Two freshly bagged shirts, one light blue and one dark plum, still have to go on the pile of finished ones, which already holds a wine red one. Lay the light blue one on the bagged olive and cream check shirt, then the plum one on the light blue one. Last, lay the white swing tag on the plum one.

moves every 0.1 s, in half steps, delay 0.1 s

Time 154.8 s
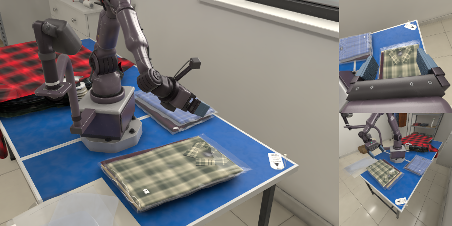C530 R515621473564559548554509417094e458550506

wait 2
R497506499497498502500
R495516499490494503500
R492526498484490505500
R489534497478486506500
R484540496471480510500
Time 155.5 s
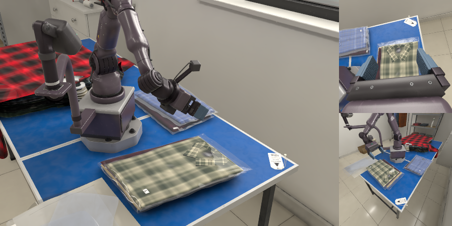C530 R513626473560565546559503419094e459550506

R478548494465476511500
R473552490460470512500
R467556484457462514500e519504505
R464558479452452517500
R461554474448444519500
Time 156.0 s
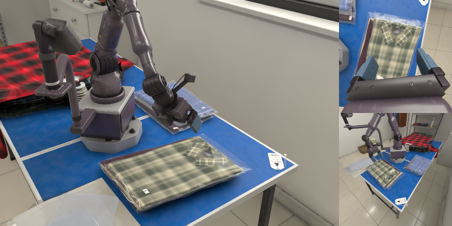C530 R506640470539586533581485443094e462550507

R458550469447436520500
R460546463445426521500e523504512
R465538456443416522500e527506514
R471528452444406524500e525504515
R481518448446398527500e525506515
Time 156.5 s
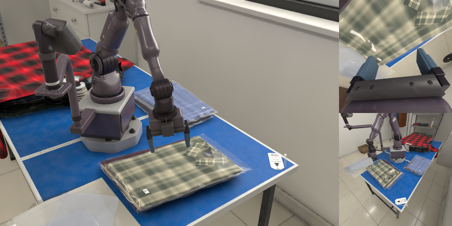C530 R495653458507600494596495528094e469552510

R495510449447390532500e526506517
R511502452448384533500e527506519
R528494460450378534500e527506521
R546490472452372537500
R561488489452368540500
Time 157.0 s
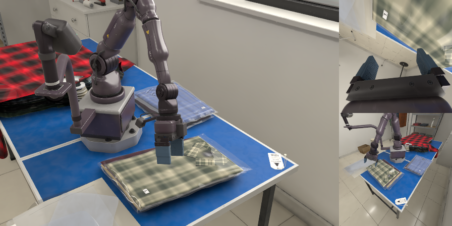C530 R500653447509587452512547588094e476554515

R573490510453366539500
R580492534454364536500
R586498558455360534500
R590504589457358530500
R592512620467362522500
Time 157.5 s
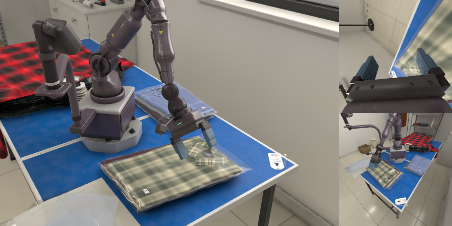C530 R520652456546575452421559516094e482555521

R589520650479372512500e520508525
R582526674496384505500e524512528
R569528691511394503500e524514525
R548526699521404504500
R525522699527414507500
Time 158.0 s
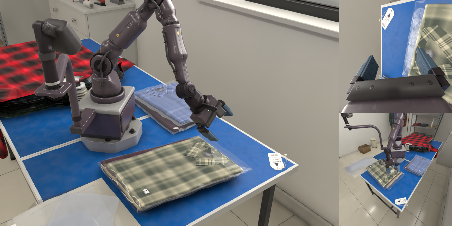C530 R541658502563576515453553429094e488558529

R501514690529420510500
R480508674526424512500e516514519
R464504654524428514500e514512515
R452500635521434516500e515512517
R445498614517438518500e513512518
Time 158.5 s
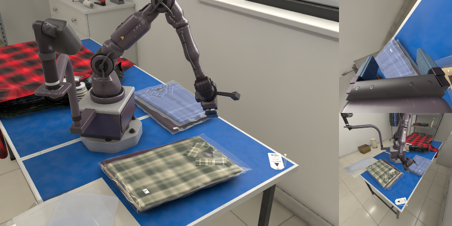C530 R536661553517570570506570429094e493562537

R442494595515442517500e510512517
R444492578512448516500e509510515
R446494562510454513500e508510514
R451494547507460512500e507508512
R459492536504466511500e506506510
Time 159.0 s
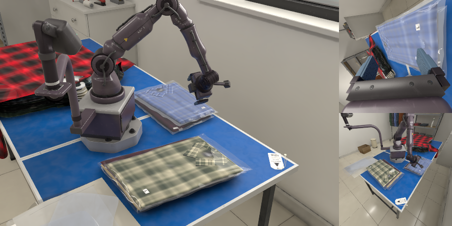C530 R520660573472561574527579445094e496565541

R465494528503472510500e503506510
R472496519504478507500e504506507
R479496512503484505500e503504505
R488496507501490502500e500502504
R495500503500494500500e501500502
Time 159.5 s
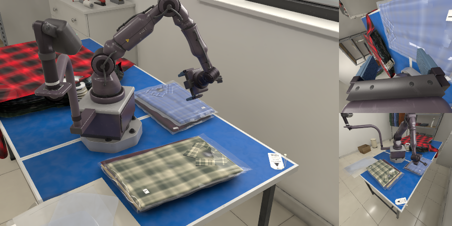C530 R513658578455557568532582452094e496566543

R499500503
hold
hold
R500506500500500500487
R500514500500500500461
R500524500
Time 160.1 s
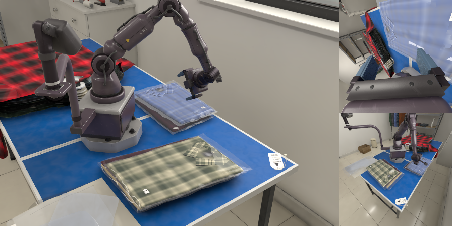C530 R513659579454557568533582453077e497567543

R500532500500502500479
R500534500
R499534498500500500500
R501534497
R503536498
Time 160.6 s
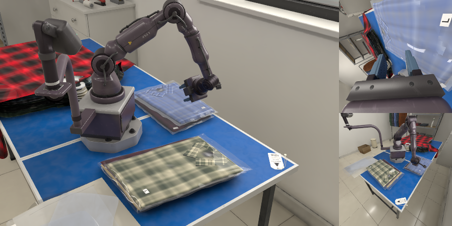C530 R513668578454557568532582453046e502574543

R502536496
R501534495
R505524492
R509512488
R519504473
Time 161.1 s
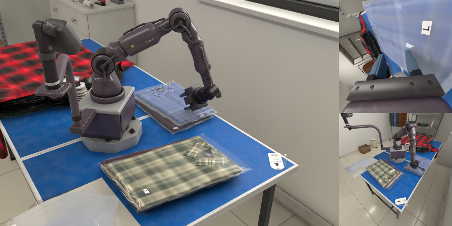C530 R514676577454557568532582453045e505579542

R528504458
R535502449
R536498446
R536490446
R538482443
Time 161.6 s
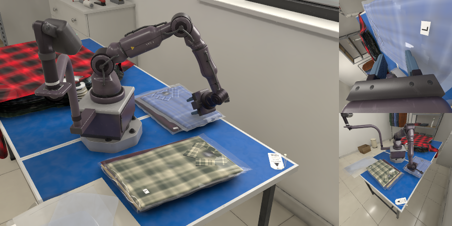C530 R522675565454557568532582453046e507583536

R544486437497500499500
R549496429
R540500439499500498500
R528502458
R515502477
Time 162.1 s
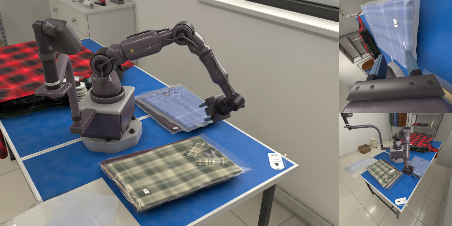C530 R533673549454558567533581452046e508587530

hold
hold
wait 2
R502512499
R502528499
R500544500500502500500
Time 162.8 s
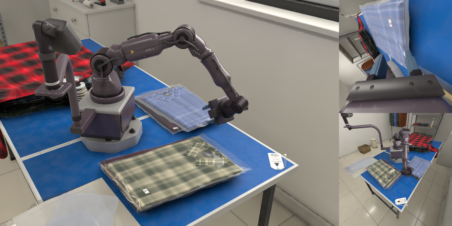C530 R535674546455559567533581452046e509590529

R498550501501502502500
R492540510505502504500
R486524520511502507500
R481510530515500510500
R478500537519500512500
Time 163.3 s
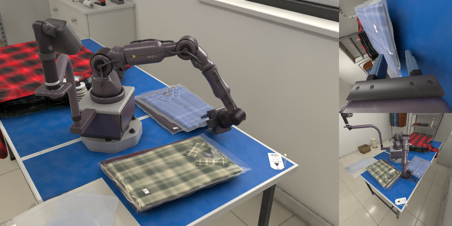C530 R533685548454554570530584455046e512599528

R480498533518500510500
R484498521511500507500
R492498510505500504500
R498498504
hold
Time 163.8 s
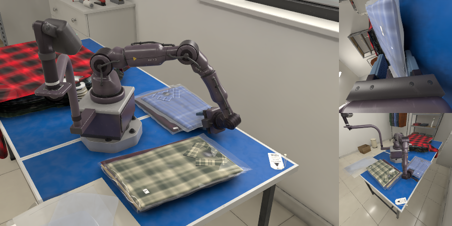C530 R529685555450541576523591466046e512602528

R500500500500500500460
R500500500500500500460
R500500500500500500464
R502502499500500500500
hold
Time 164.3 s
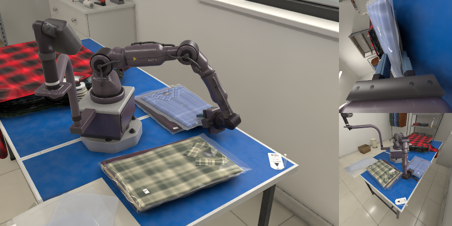C530 R529685555449540576522592467028e512603528

hold
hold
R500486500
R500468500
R500442500
R502420499
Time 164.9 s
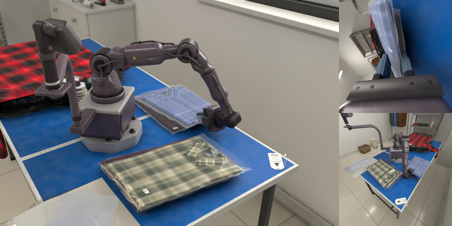C530 R529681556449540576522592467027e512600528

R502406499
R499404498
R498414485500506500500
R496430465502514499500
R490456436503524498500
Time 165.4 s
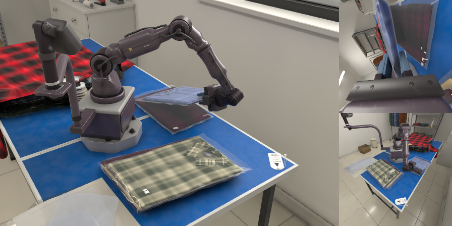C530 R529658554451541577522591465022e505580529

R485478409506534499500
R480490396507540500500
R475494391507540500500
R471496392507540500500
R466496392507540500500
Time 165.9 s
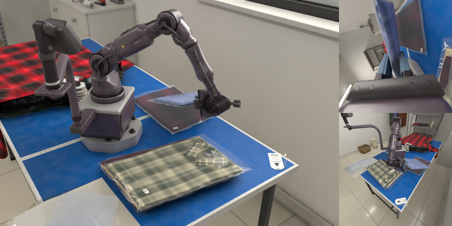C530 R523651527483538591510592463021e495573510

R459496392507540500500
R456496394507540500500
R450496397508542498500
R446496397508542498500
R441496400507540500500
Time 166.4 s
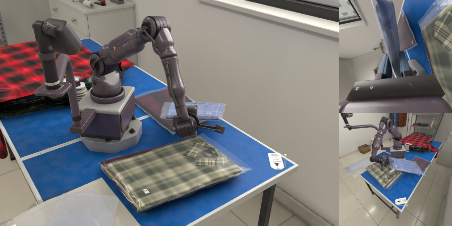C530 R511650497522533592497594467021e483574493

R437496402506540499500
R432496405506540499500e434514444
R429496407506540499500e426514446
R425496412508542498500e436518454
R421496414508542498500e444522461
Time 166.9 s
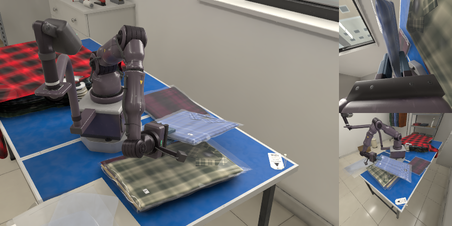C530 R494649473553529580486596474021e469577482

R418496421506540499500e455526466
R420498429506538499500e469532472
R441498447505528497500e479528480
R464498468503516498500e487520487
R485498486503508498500e497512495
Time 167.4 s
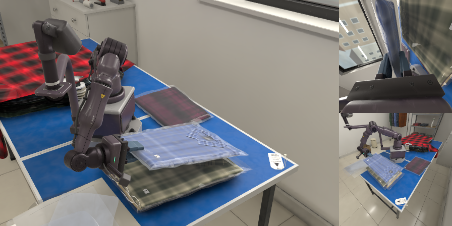C530 R473649451579525556480597485021e457584473

hold
hold
hold
R500498500
R503504501
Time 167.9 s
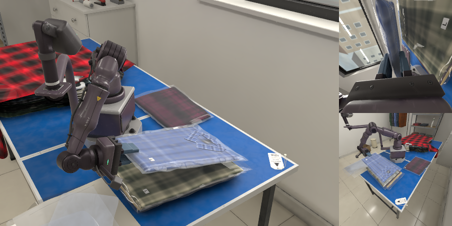C530 R471649450580525554479597486021e458585473

R505518504502500496500
R505534504
R503544501
R500548500501500497504
R499550498
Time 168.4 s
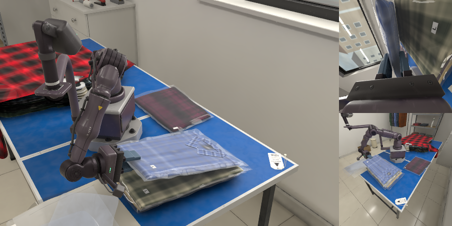C530 R472658451581522555482598488021e457592470

R496552498498500504510e508542490
R497548499497500507505
R500536500493500509500
R503524501491500512506
R504512502488500519511
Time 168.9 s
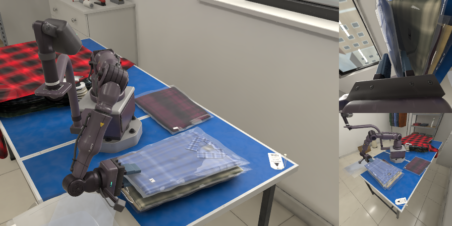C530 R472669451579529554476596484026e459599468

R504504502485500523500
R504500502486500520500
R503498501489500516500
R503498501494500510500
R500500500498500504500
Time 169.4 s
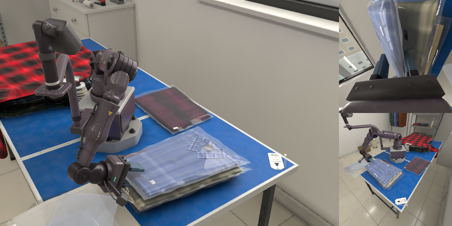C530 R473669451573546550462589474038e464594472

R500500500500500500503
R500500500
hold
hold
hold
R492500495
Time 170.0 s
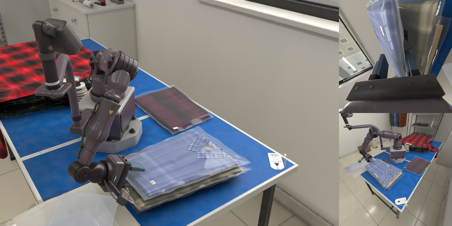C530 R473670451573547550461588474041e465593472

R485500490
R474500483
R465498476
R461494474
R464488479
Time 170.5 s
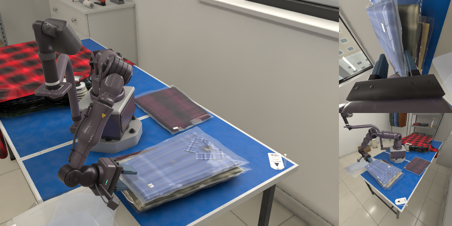C530 R466669447573547550461589474041e461595470

R478472499499500503500
R498456524498500504503
R527452554496500505503
R548458576495500508500
R564474588495500508500e563432563
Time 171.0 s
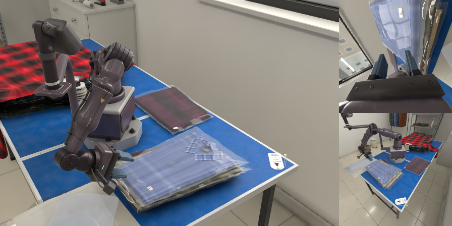C530 R468659456571551548458586471044e465582477

R573488592497502507504
R576494590497502507500
R576494590497502507503
R575498591497502507500
R576500592494502506504
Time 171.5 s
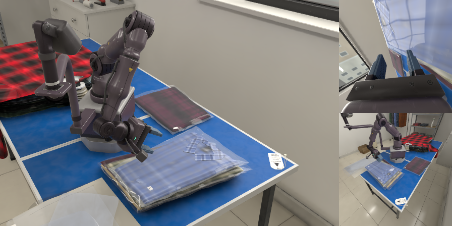C530 R487657478569557544452582470051e476570492

R573502592492502507500e528462579
R568504592493504509504e524468579
R568506592495504508500
R571508595495504508504
R569508596493502509500
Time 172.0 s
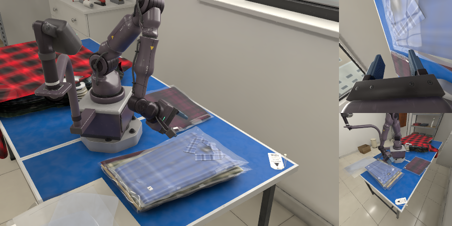C530 R509658506566565538445576466063e483558517

R563508598491502508504
R555510600491504508500
R546514601491504508505
R537518606491504508500
R529520608489506509504e502500585
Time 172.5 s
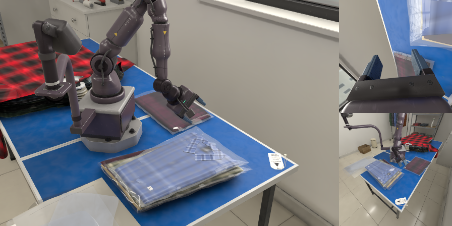C530 R522661532562572531438569462072e483554533

R512522607488506507500
R493524606488504507505
R477526607486504508500
R466526604486502508504
R446528593485502509500
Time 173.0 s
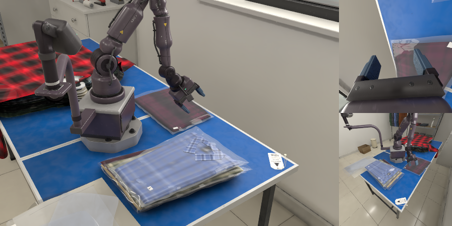C530 R521668562557580519432559457085e482555558

R429528580481504511503e453508581
R424524564482504513500e456506559
R427522553484504512500e463506543
R425524538484504512500e480508528
R417526521481504516500e494510517
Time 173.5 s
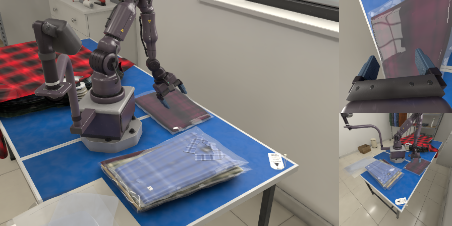C530 R502675580548588503425543450088e470558578

R414526507481504518500e502512515
R415526494481504518500e506516515
R428522489481504516500e511516514
R447516489486502511500e512516509
R471508494492502507500e511510503
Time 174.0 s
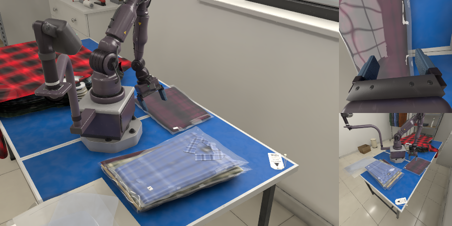C530 R479682581534593485418521446088e471562583

R489504497
hold
R500500500
hold
R503504501504498502500
R507510503509498507500e525508487
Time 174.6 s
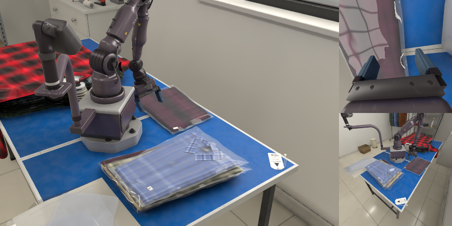C530 R477683581532594484418519447088e472563584

R509520507516496511500e547514477
R513528511524494516500e566524463
R521526516526494517500
R532516523524494514500
R542506528520494507489
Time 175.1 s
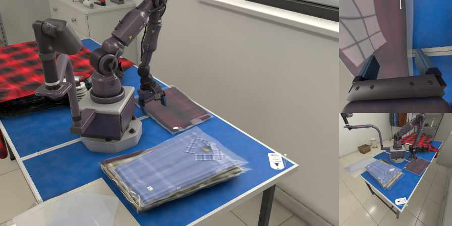C530 R483689584519598505418519446088e488568573

R553500534515496498500
R557500538510498494483
R560500539508500490500
R560500539507500489490
R557500538506500490500
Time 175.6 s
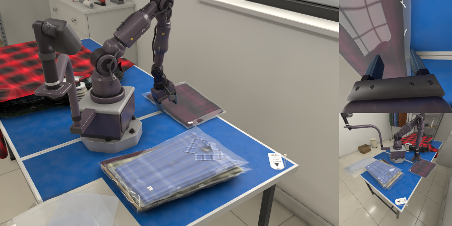C530 R498689594524596516420529447053e491569570

R551500535505500492500
R543498530
R537498522503500493497
R526496517508500486500
R516496511508504479496e522514482
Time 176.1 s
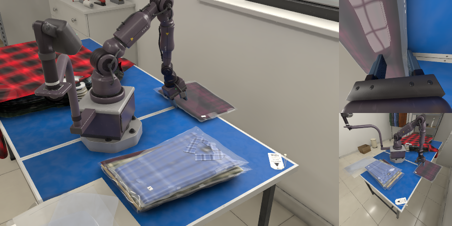C530 R509689601530593519422536448050e490570573

R510494508505506474500e512514500
R509494507501510469496e495514524
R505496504497512467500
R504496502495514468496
R504496502493516469500
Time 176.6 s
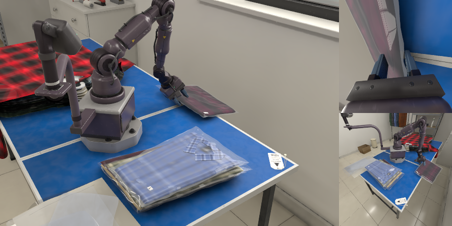C530 R511687603556581517431557455039e492574575

R502496503494518471495
R502498503497518472497e488532539
R501500502499518470496e505542527
R499498503499518468496e511550522
R499498503500516472500e507546519
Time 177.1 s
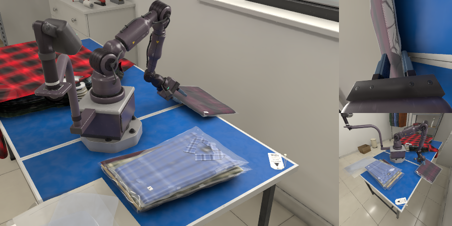C530 R512686604579561503444574464031e488582587

R501500502499512479500e504534514
R500500500500508488500e502522508
hold
hold
R500500500500498500468
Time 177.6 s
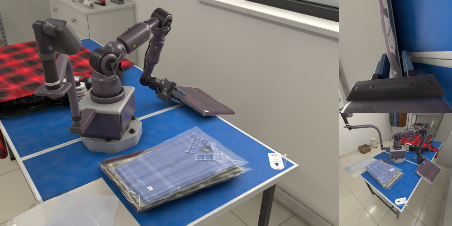C530 R512686604587550497452582469032e489590590

hold
R500502500
R500504500498500501500
hold
hold
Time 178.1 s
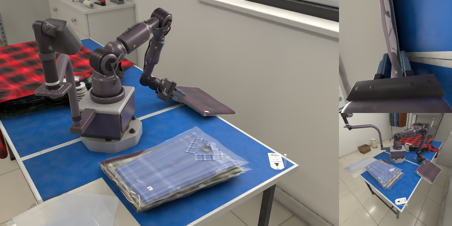C530 R512685604587549497453583469025e489590590

R499488498
R499470498
R498446497
R499424491498504501500
R506416471499512498500
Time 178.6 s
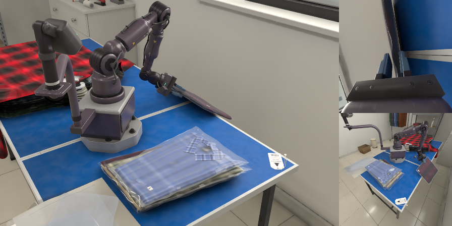C530 R512676604587550497452582468021e488584588

R513416448499520494500e487428450
R519424422499528491500
R521434402498536489500
R519444391497540488500
R513452385498542485500
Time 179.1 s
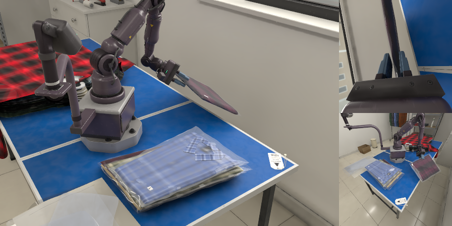C530 R516656584585545474449584480021e483564574

R509462381498544485500
R503472380497546488500
R499482377496548486500
R495490378498548485500e523506468
R490496381496548486500
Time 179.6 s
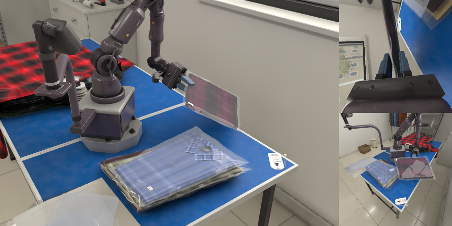C530 R517648551570534438455589499021e483558564

R485498381496550486500
R476502382496550486500
R467506382496548486500
R456508387496548486500
R444510394496548486500
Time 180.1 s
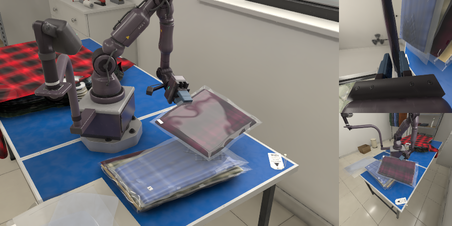C530 R511649517538526411470594515021e490561554

R433508403496544489500
R430506414496538489500
R443504439497530490500e514512461
R463502461499518494500
R483500482499508498500
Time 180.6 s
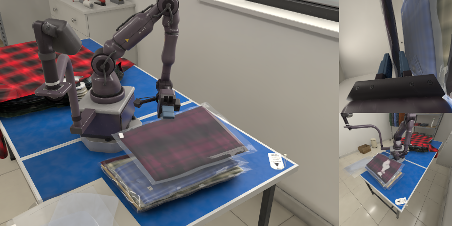C530 R493651494505522402486597521021e496565542

R495500496
hold
hold
hold
R500498500496500498500
R496504498
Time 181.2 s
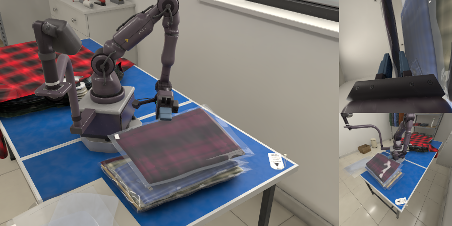C530 R493651494504522402486597521021e496565541

R492516495
R489528493
R487540494
R491544496501500502510
R497540499503500501504
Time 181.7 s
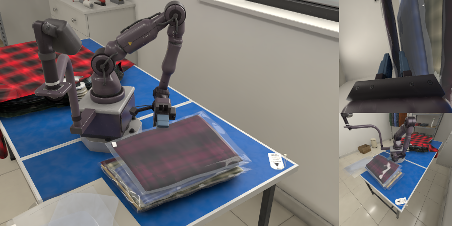C530 R490658492504520402487597520021e502573541

R498532501508500505511
R502516499512500509500
R504506495517500513513
R504500495520500514500
R502496496519500512500
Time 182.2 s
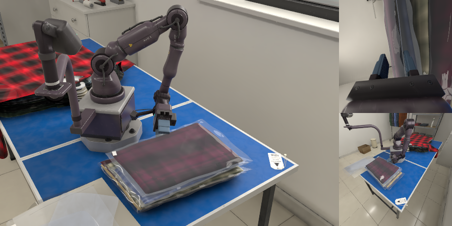C530 R491664492502531405480593530038e503576539

R501496497515500510500
R501498497510500506500
hold
R500500500501500502503
hold
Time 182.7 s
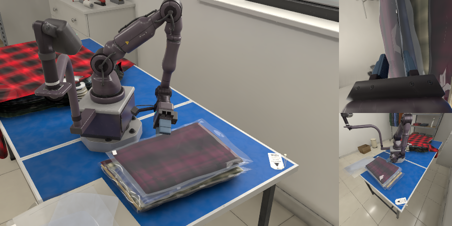C530 R491663491500541409475588539038e499569536

hold
hold
R500498500
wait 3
R500500507
R497500518
R495500531
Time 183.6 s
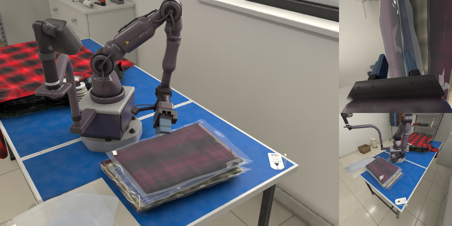C530 R491663492500541409474588540041e499569536

R496500540
R494498545
R498494543
R513482534502496499500
R534470522504490500500
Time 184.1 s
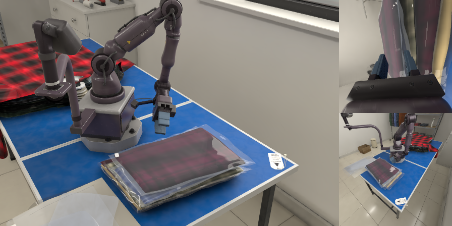C530 R490662503500541409474588539041e498568542

R565466503507480500500
R593468484509474499503
R609476475509470499500
R613488475511466498503e483486468
R617496477511464498500
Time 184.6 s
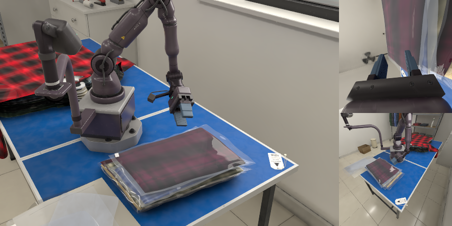C530 R516654501523549416465585539046e488557538

R618500479512466500500
R617502482513466499500
R618502483512464497503
R618504483512464497500
R617508486512466500500
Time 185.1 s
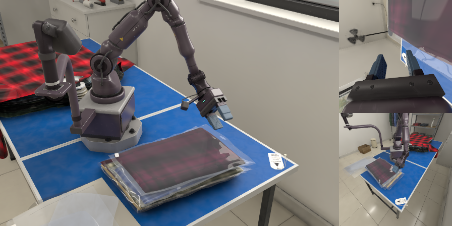C530 R545654496546556431454581536049e489559533

R618518491512466500500e530536464
R616528492513466499500
R613540494513466499500
R606550495511468498500
R598560497511470498500
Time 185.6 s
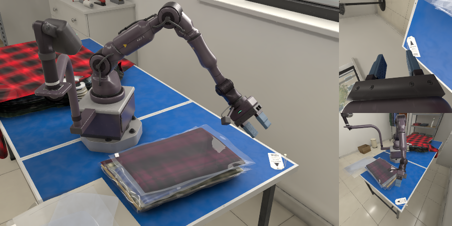C530 R577661493564562455444578528049e498570524

R591562500511474498500
R570550500509480499500
R545534501504486500500
R522520501503492501500
hold
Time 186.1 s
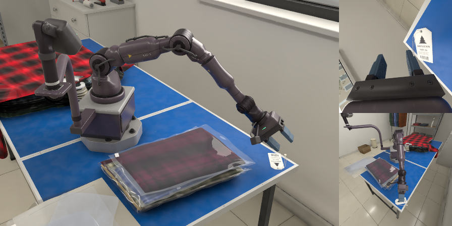C530 R596673493572564472440577522049e507590518

hold
hold
hold
R500516500
R498532501
R498546501e502536476
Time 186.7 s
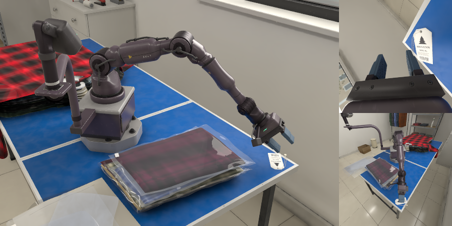C530 R596675493571565473439576522049e507592517

R498552501e502542476
R497542499e504534486
R498526501e502522492
R498512504501494497500e495510484
R493506509500486500500e487502470
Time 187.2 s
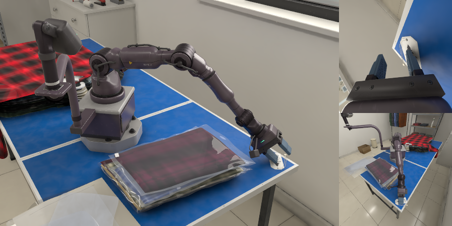C530 R595686493572564473439576522049e508601513

R489504513501474502500e478504450
R487504517501466502500
R483504519500462500500
R483504519500462500500
R483506519501462502500
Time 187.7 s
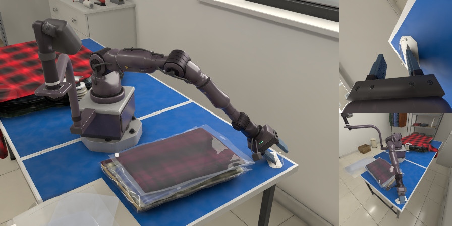C530 R592686497577564494436577505049e500604497

R483504519501464502500
R488496514501474502500
R492486510500484500503
R496472505497492502500
R498462501491498508508
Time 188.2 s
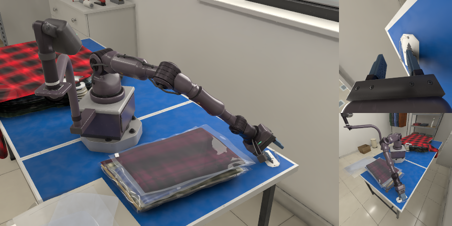C530 R590685500576564511437577490051e494606489

R497474499477502516500
R496492498464506521508
R497498495458508523500
R498496492456508524508
R498494492456508524500
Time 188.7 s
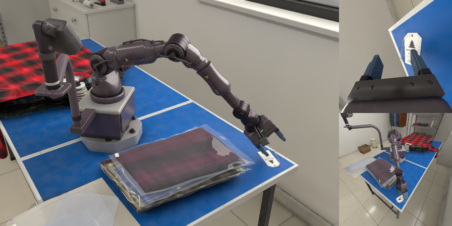C530 R588680500565576492425561474067e504590511

R499494494454506525504
R497496495455506527500
R497494495454508525500
R497494495454508525500
R498494497454506525500
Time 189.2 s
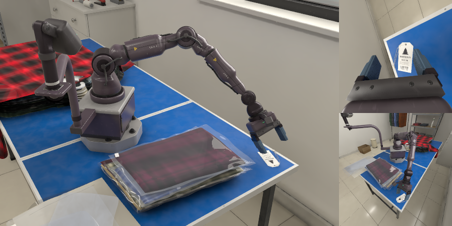C530 R588678498545578456412528461079e512597548

R496494498462506522500
R497496499472504516500
R499498498483502507500
hold
hold
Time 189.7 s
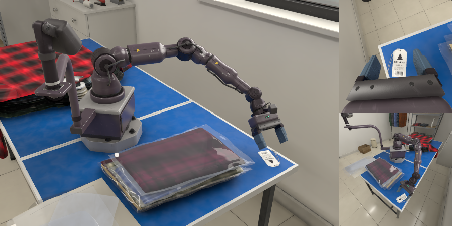C530 R587677497530567432408500460079e512611559

R499500498
R499502498
R501512497500506500500
R501524495498512501500
R502538492497520499500
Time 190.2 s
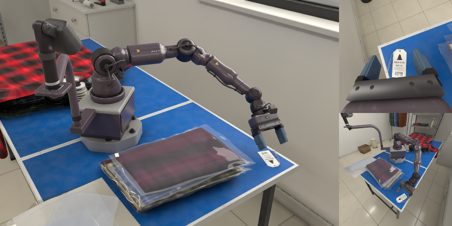C530 R587679497528566431407500463079e512615557

R505548492496524498500
R503544493497520499500
R500532496497512499500
R499518498
R500510500
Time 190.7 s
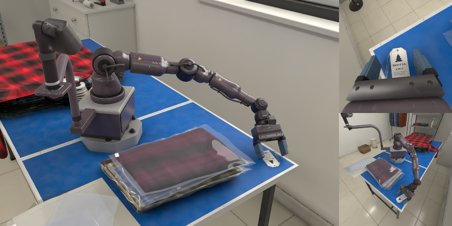C530 R588689495516564425402500479079e512629548

hold
R500504500
R500504500502500499497
hold
R503504501500500500497
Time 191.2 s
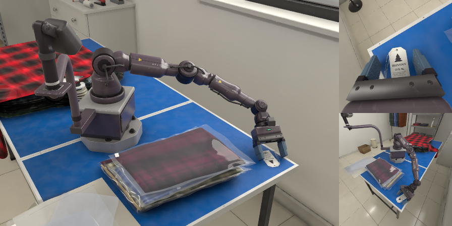C530 R587689495516564425402500479077e512629548

R503504501
R500504500502498499497
hold
R500504500500500500497
hold
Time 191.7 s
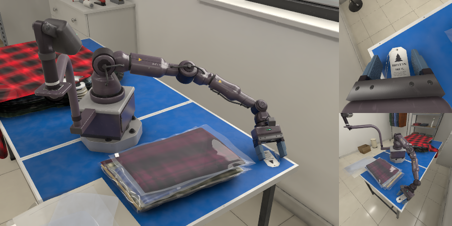C530 R588689495516564425402500479068e512629547

R500504500500500500497
hold
R500504500502500499497
hold
R500504500500498500497
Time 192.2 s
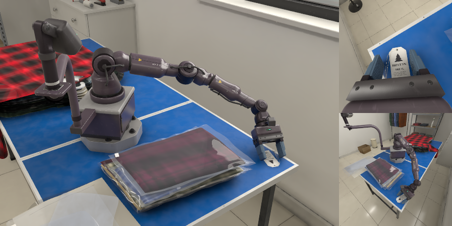C530 R588689495516564425402500479063e512629547

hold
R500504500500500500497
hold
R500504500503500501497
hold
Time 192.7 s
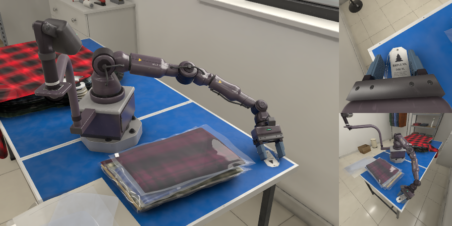C530 R588689495516564425402500479058e512629547

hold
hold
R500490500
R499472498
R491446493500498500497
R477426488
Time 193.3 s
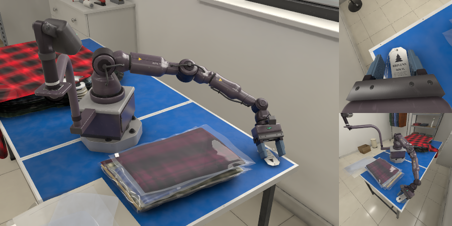C530 R588687495516565425402500479057e513626549

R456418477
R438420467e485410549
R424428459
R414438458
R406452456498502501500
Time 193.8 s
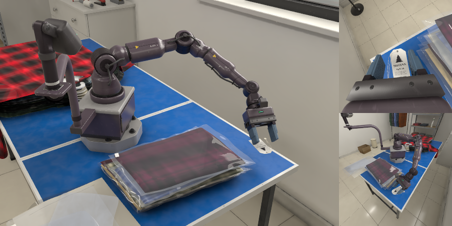C530 R572664487517565426402500478055e508597563

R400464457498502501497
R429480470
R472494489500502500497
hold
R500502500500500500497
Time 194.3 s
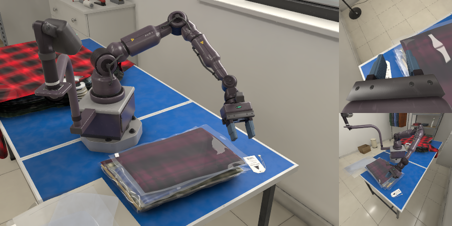C530 R555658480517564425402500478048e505588565

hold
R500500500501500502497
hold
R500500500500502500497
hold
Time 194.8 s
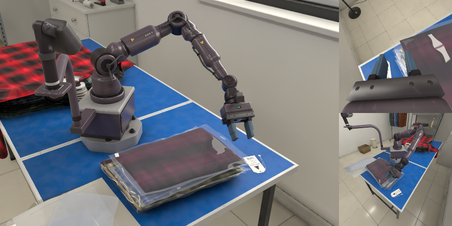C530 R555658480517565426402500478042e505588564

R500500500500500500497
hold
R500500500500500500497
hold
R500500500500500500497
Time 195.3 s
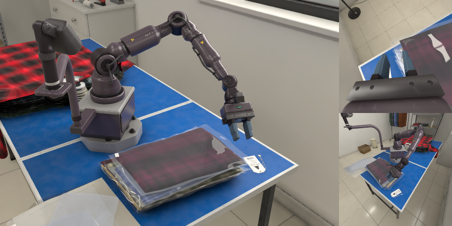C530 R555658480516565426402500479033e505588564

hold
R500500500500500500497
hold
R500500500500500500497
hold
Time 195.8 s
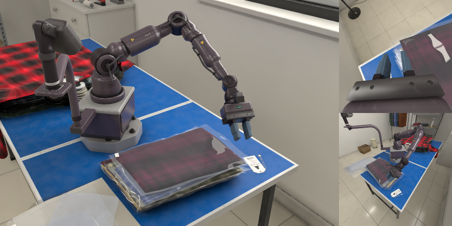C530 R555658480516565426402500479027e505588564

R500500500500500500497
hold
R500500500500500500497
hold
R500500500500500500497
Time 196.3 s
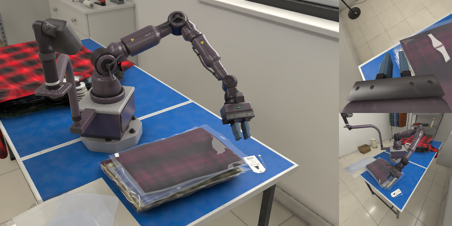C530 R555658480516565426402500479018e505588564

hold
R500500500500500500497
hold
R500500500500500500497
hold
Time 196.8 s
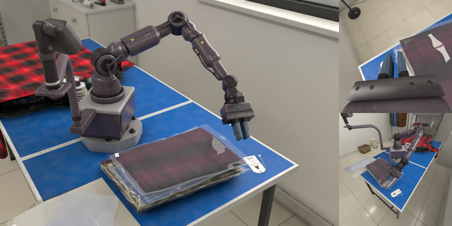C530 R555658480516565426402500479009e505588564

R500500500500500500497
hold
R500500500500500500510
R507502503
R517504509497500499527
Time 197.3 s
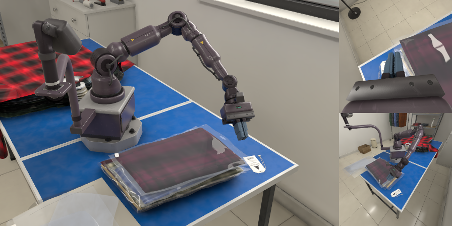C530 R555658480516565426402500479011e505588564

R531508514495500499500
R544512520492500498526
R548522523490500499500
R546538522493500500515
R537554520
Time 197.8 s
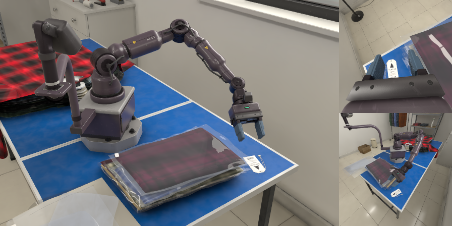C530 R564661484517560422402500479059e507597567

R531566517499500498505
R523560512
R516544507
R509524504
hold
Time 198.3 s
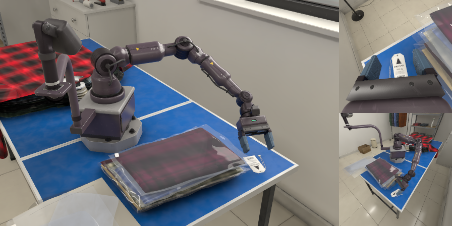C530 R572676488517559421402500479078e510612565

hold
hold
hold
R500512500500498500500
R501526502500496500500
R503540501500496500500
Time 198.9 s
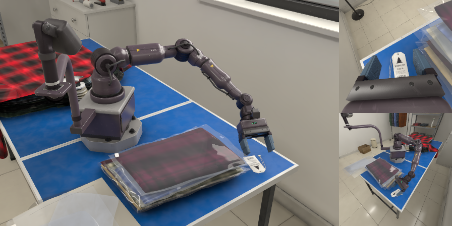C530 R573679488518559421402500478078e510613564

R503546501500494500500
R500542500
R500530500500498500500
R500518500
R500510500
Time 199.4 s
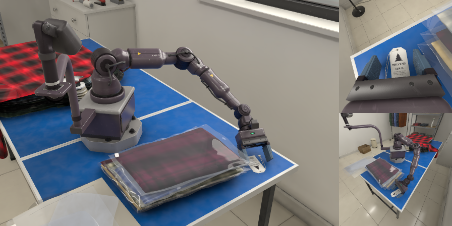C530 R573689488520559422403500475078e510622563

hold
hold
R500502500500500500497
hold
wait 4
R500502500500500500497
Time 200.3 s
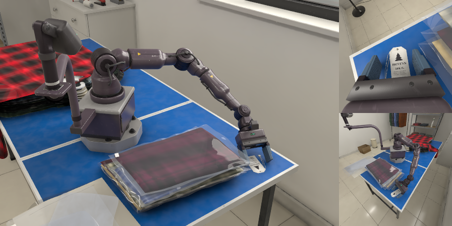C530 R573689488520559422403500475075e510622563

hold
R500502500500500500497
hold
R500502500500500500497
hold
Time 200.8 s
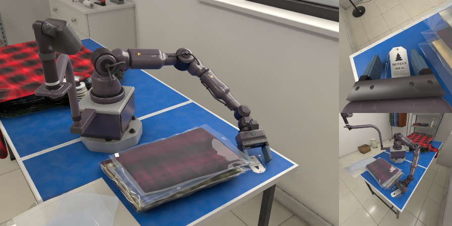C530 R573689488520558421403500475068e510622563

R500502500501500502497
hold
R499504498500500500497
hold
R497502499500500500497
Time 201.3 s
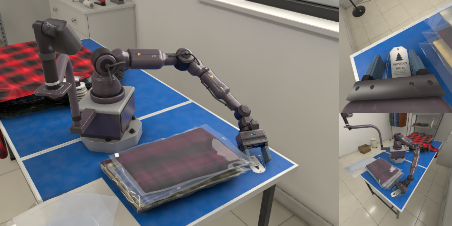C530 R573689488521558422403500475062e510622563

hold
R499502498500500500497
hold
hold
R497504499501500502497
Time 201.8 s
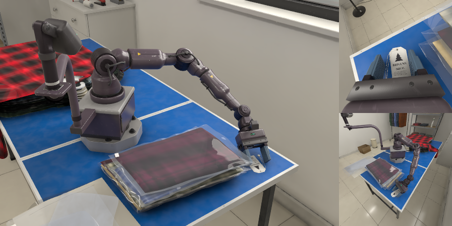C530 R573689488521558422403500475058e510622563

hold
hold
R500488500e499496505
R497468499
R493438497500500500497
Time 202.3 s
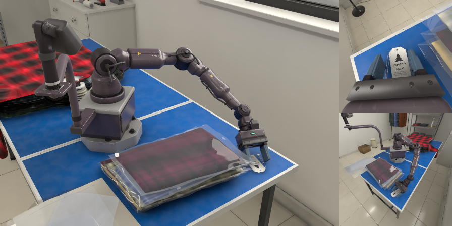C530 R573687488520559422403500475058e510621563

R484416493
R471400487
R459396478
R448404475
R437420472
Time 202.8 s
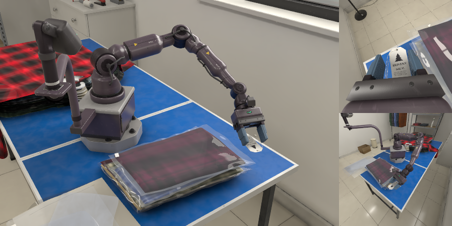C530 R564660484521559422403500474057e506596568

R421450468
R403478462
R396494462
R394498465
R389502470
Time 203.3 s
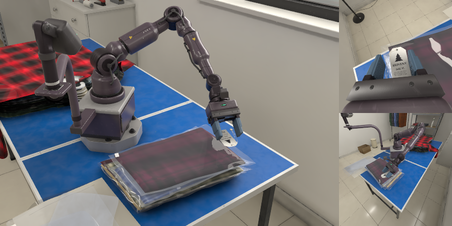C530 R541653475521559422403500474057e501584569

R387506474
R385506478e498486489
R388508480e501488483
R410516486e509502480
R438524493
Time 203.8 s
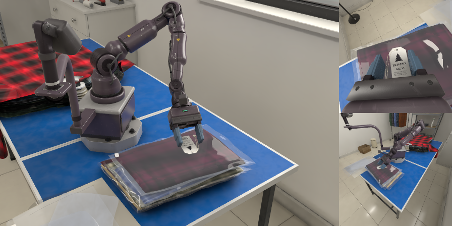C530 R510655469521559422403500474057e500580567

R467532496
R490534499
R500524500
R502512499
hold
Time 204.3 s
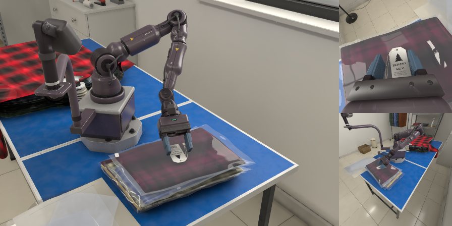C530 R504662468520559422403500475057e505587564

hold
hold
R500500500500500500522
hold
hold
hold
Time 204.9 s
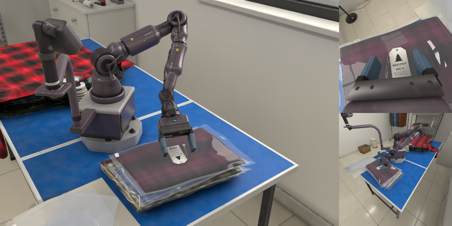C530 R504662468520559422403500475079e505587564

R501494502
R501484502
R497464502
R493438504
R492418510
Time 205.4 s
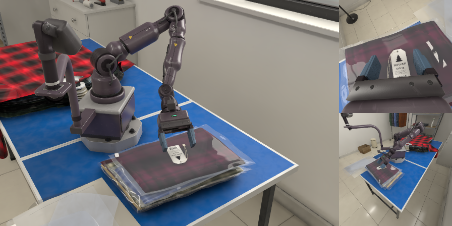C530 R504656469520559422403500475079e502583565

R488406514
R487416513
R489438509
R494464506
R498486501
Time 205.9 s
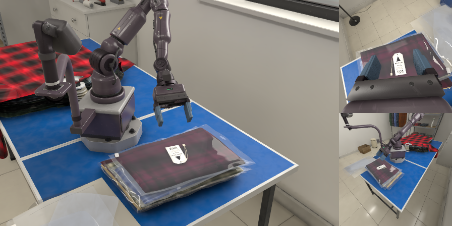C530 R501636472520559422403500475079e485562569

hold
hold
hold
hold
hold
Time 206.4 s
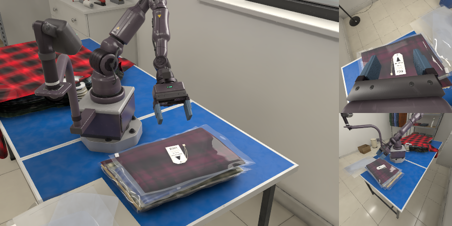C530 R501635472520559422403500475079e483561569

hold
hold
hold
hold
hold
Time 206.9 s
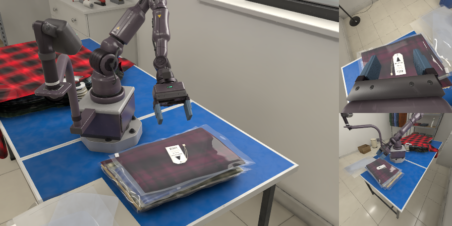C530 R501635472520559422403500475079e483561569

done
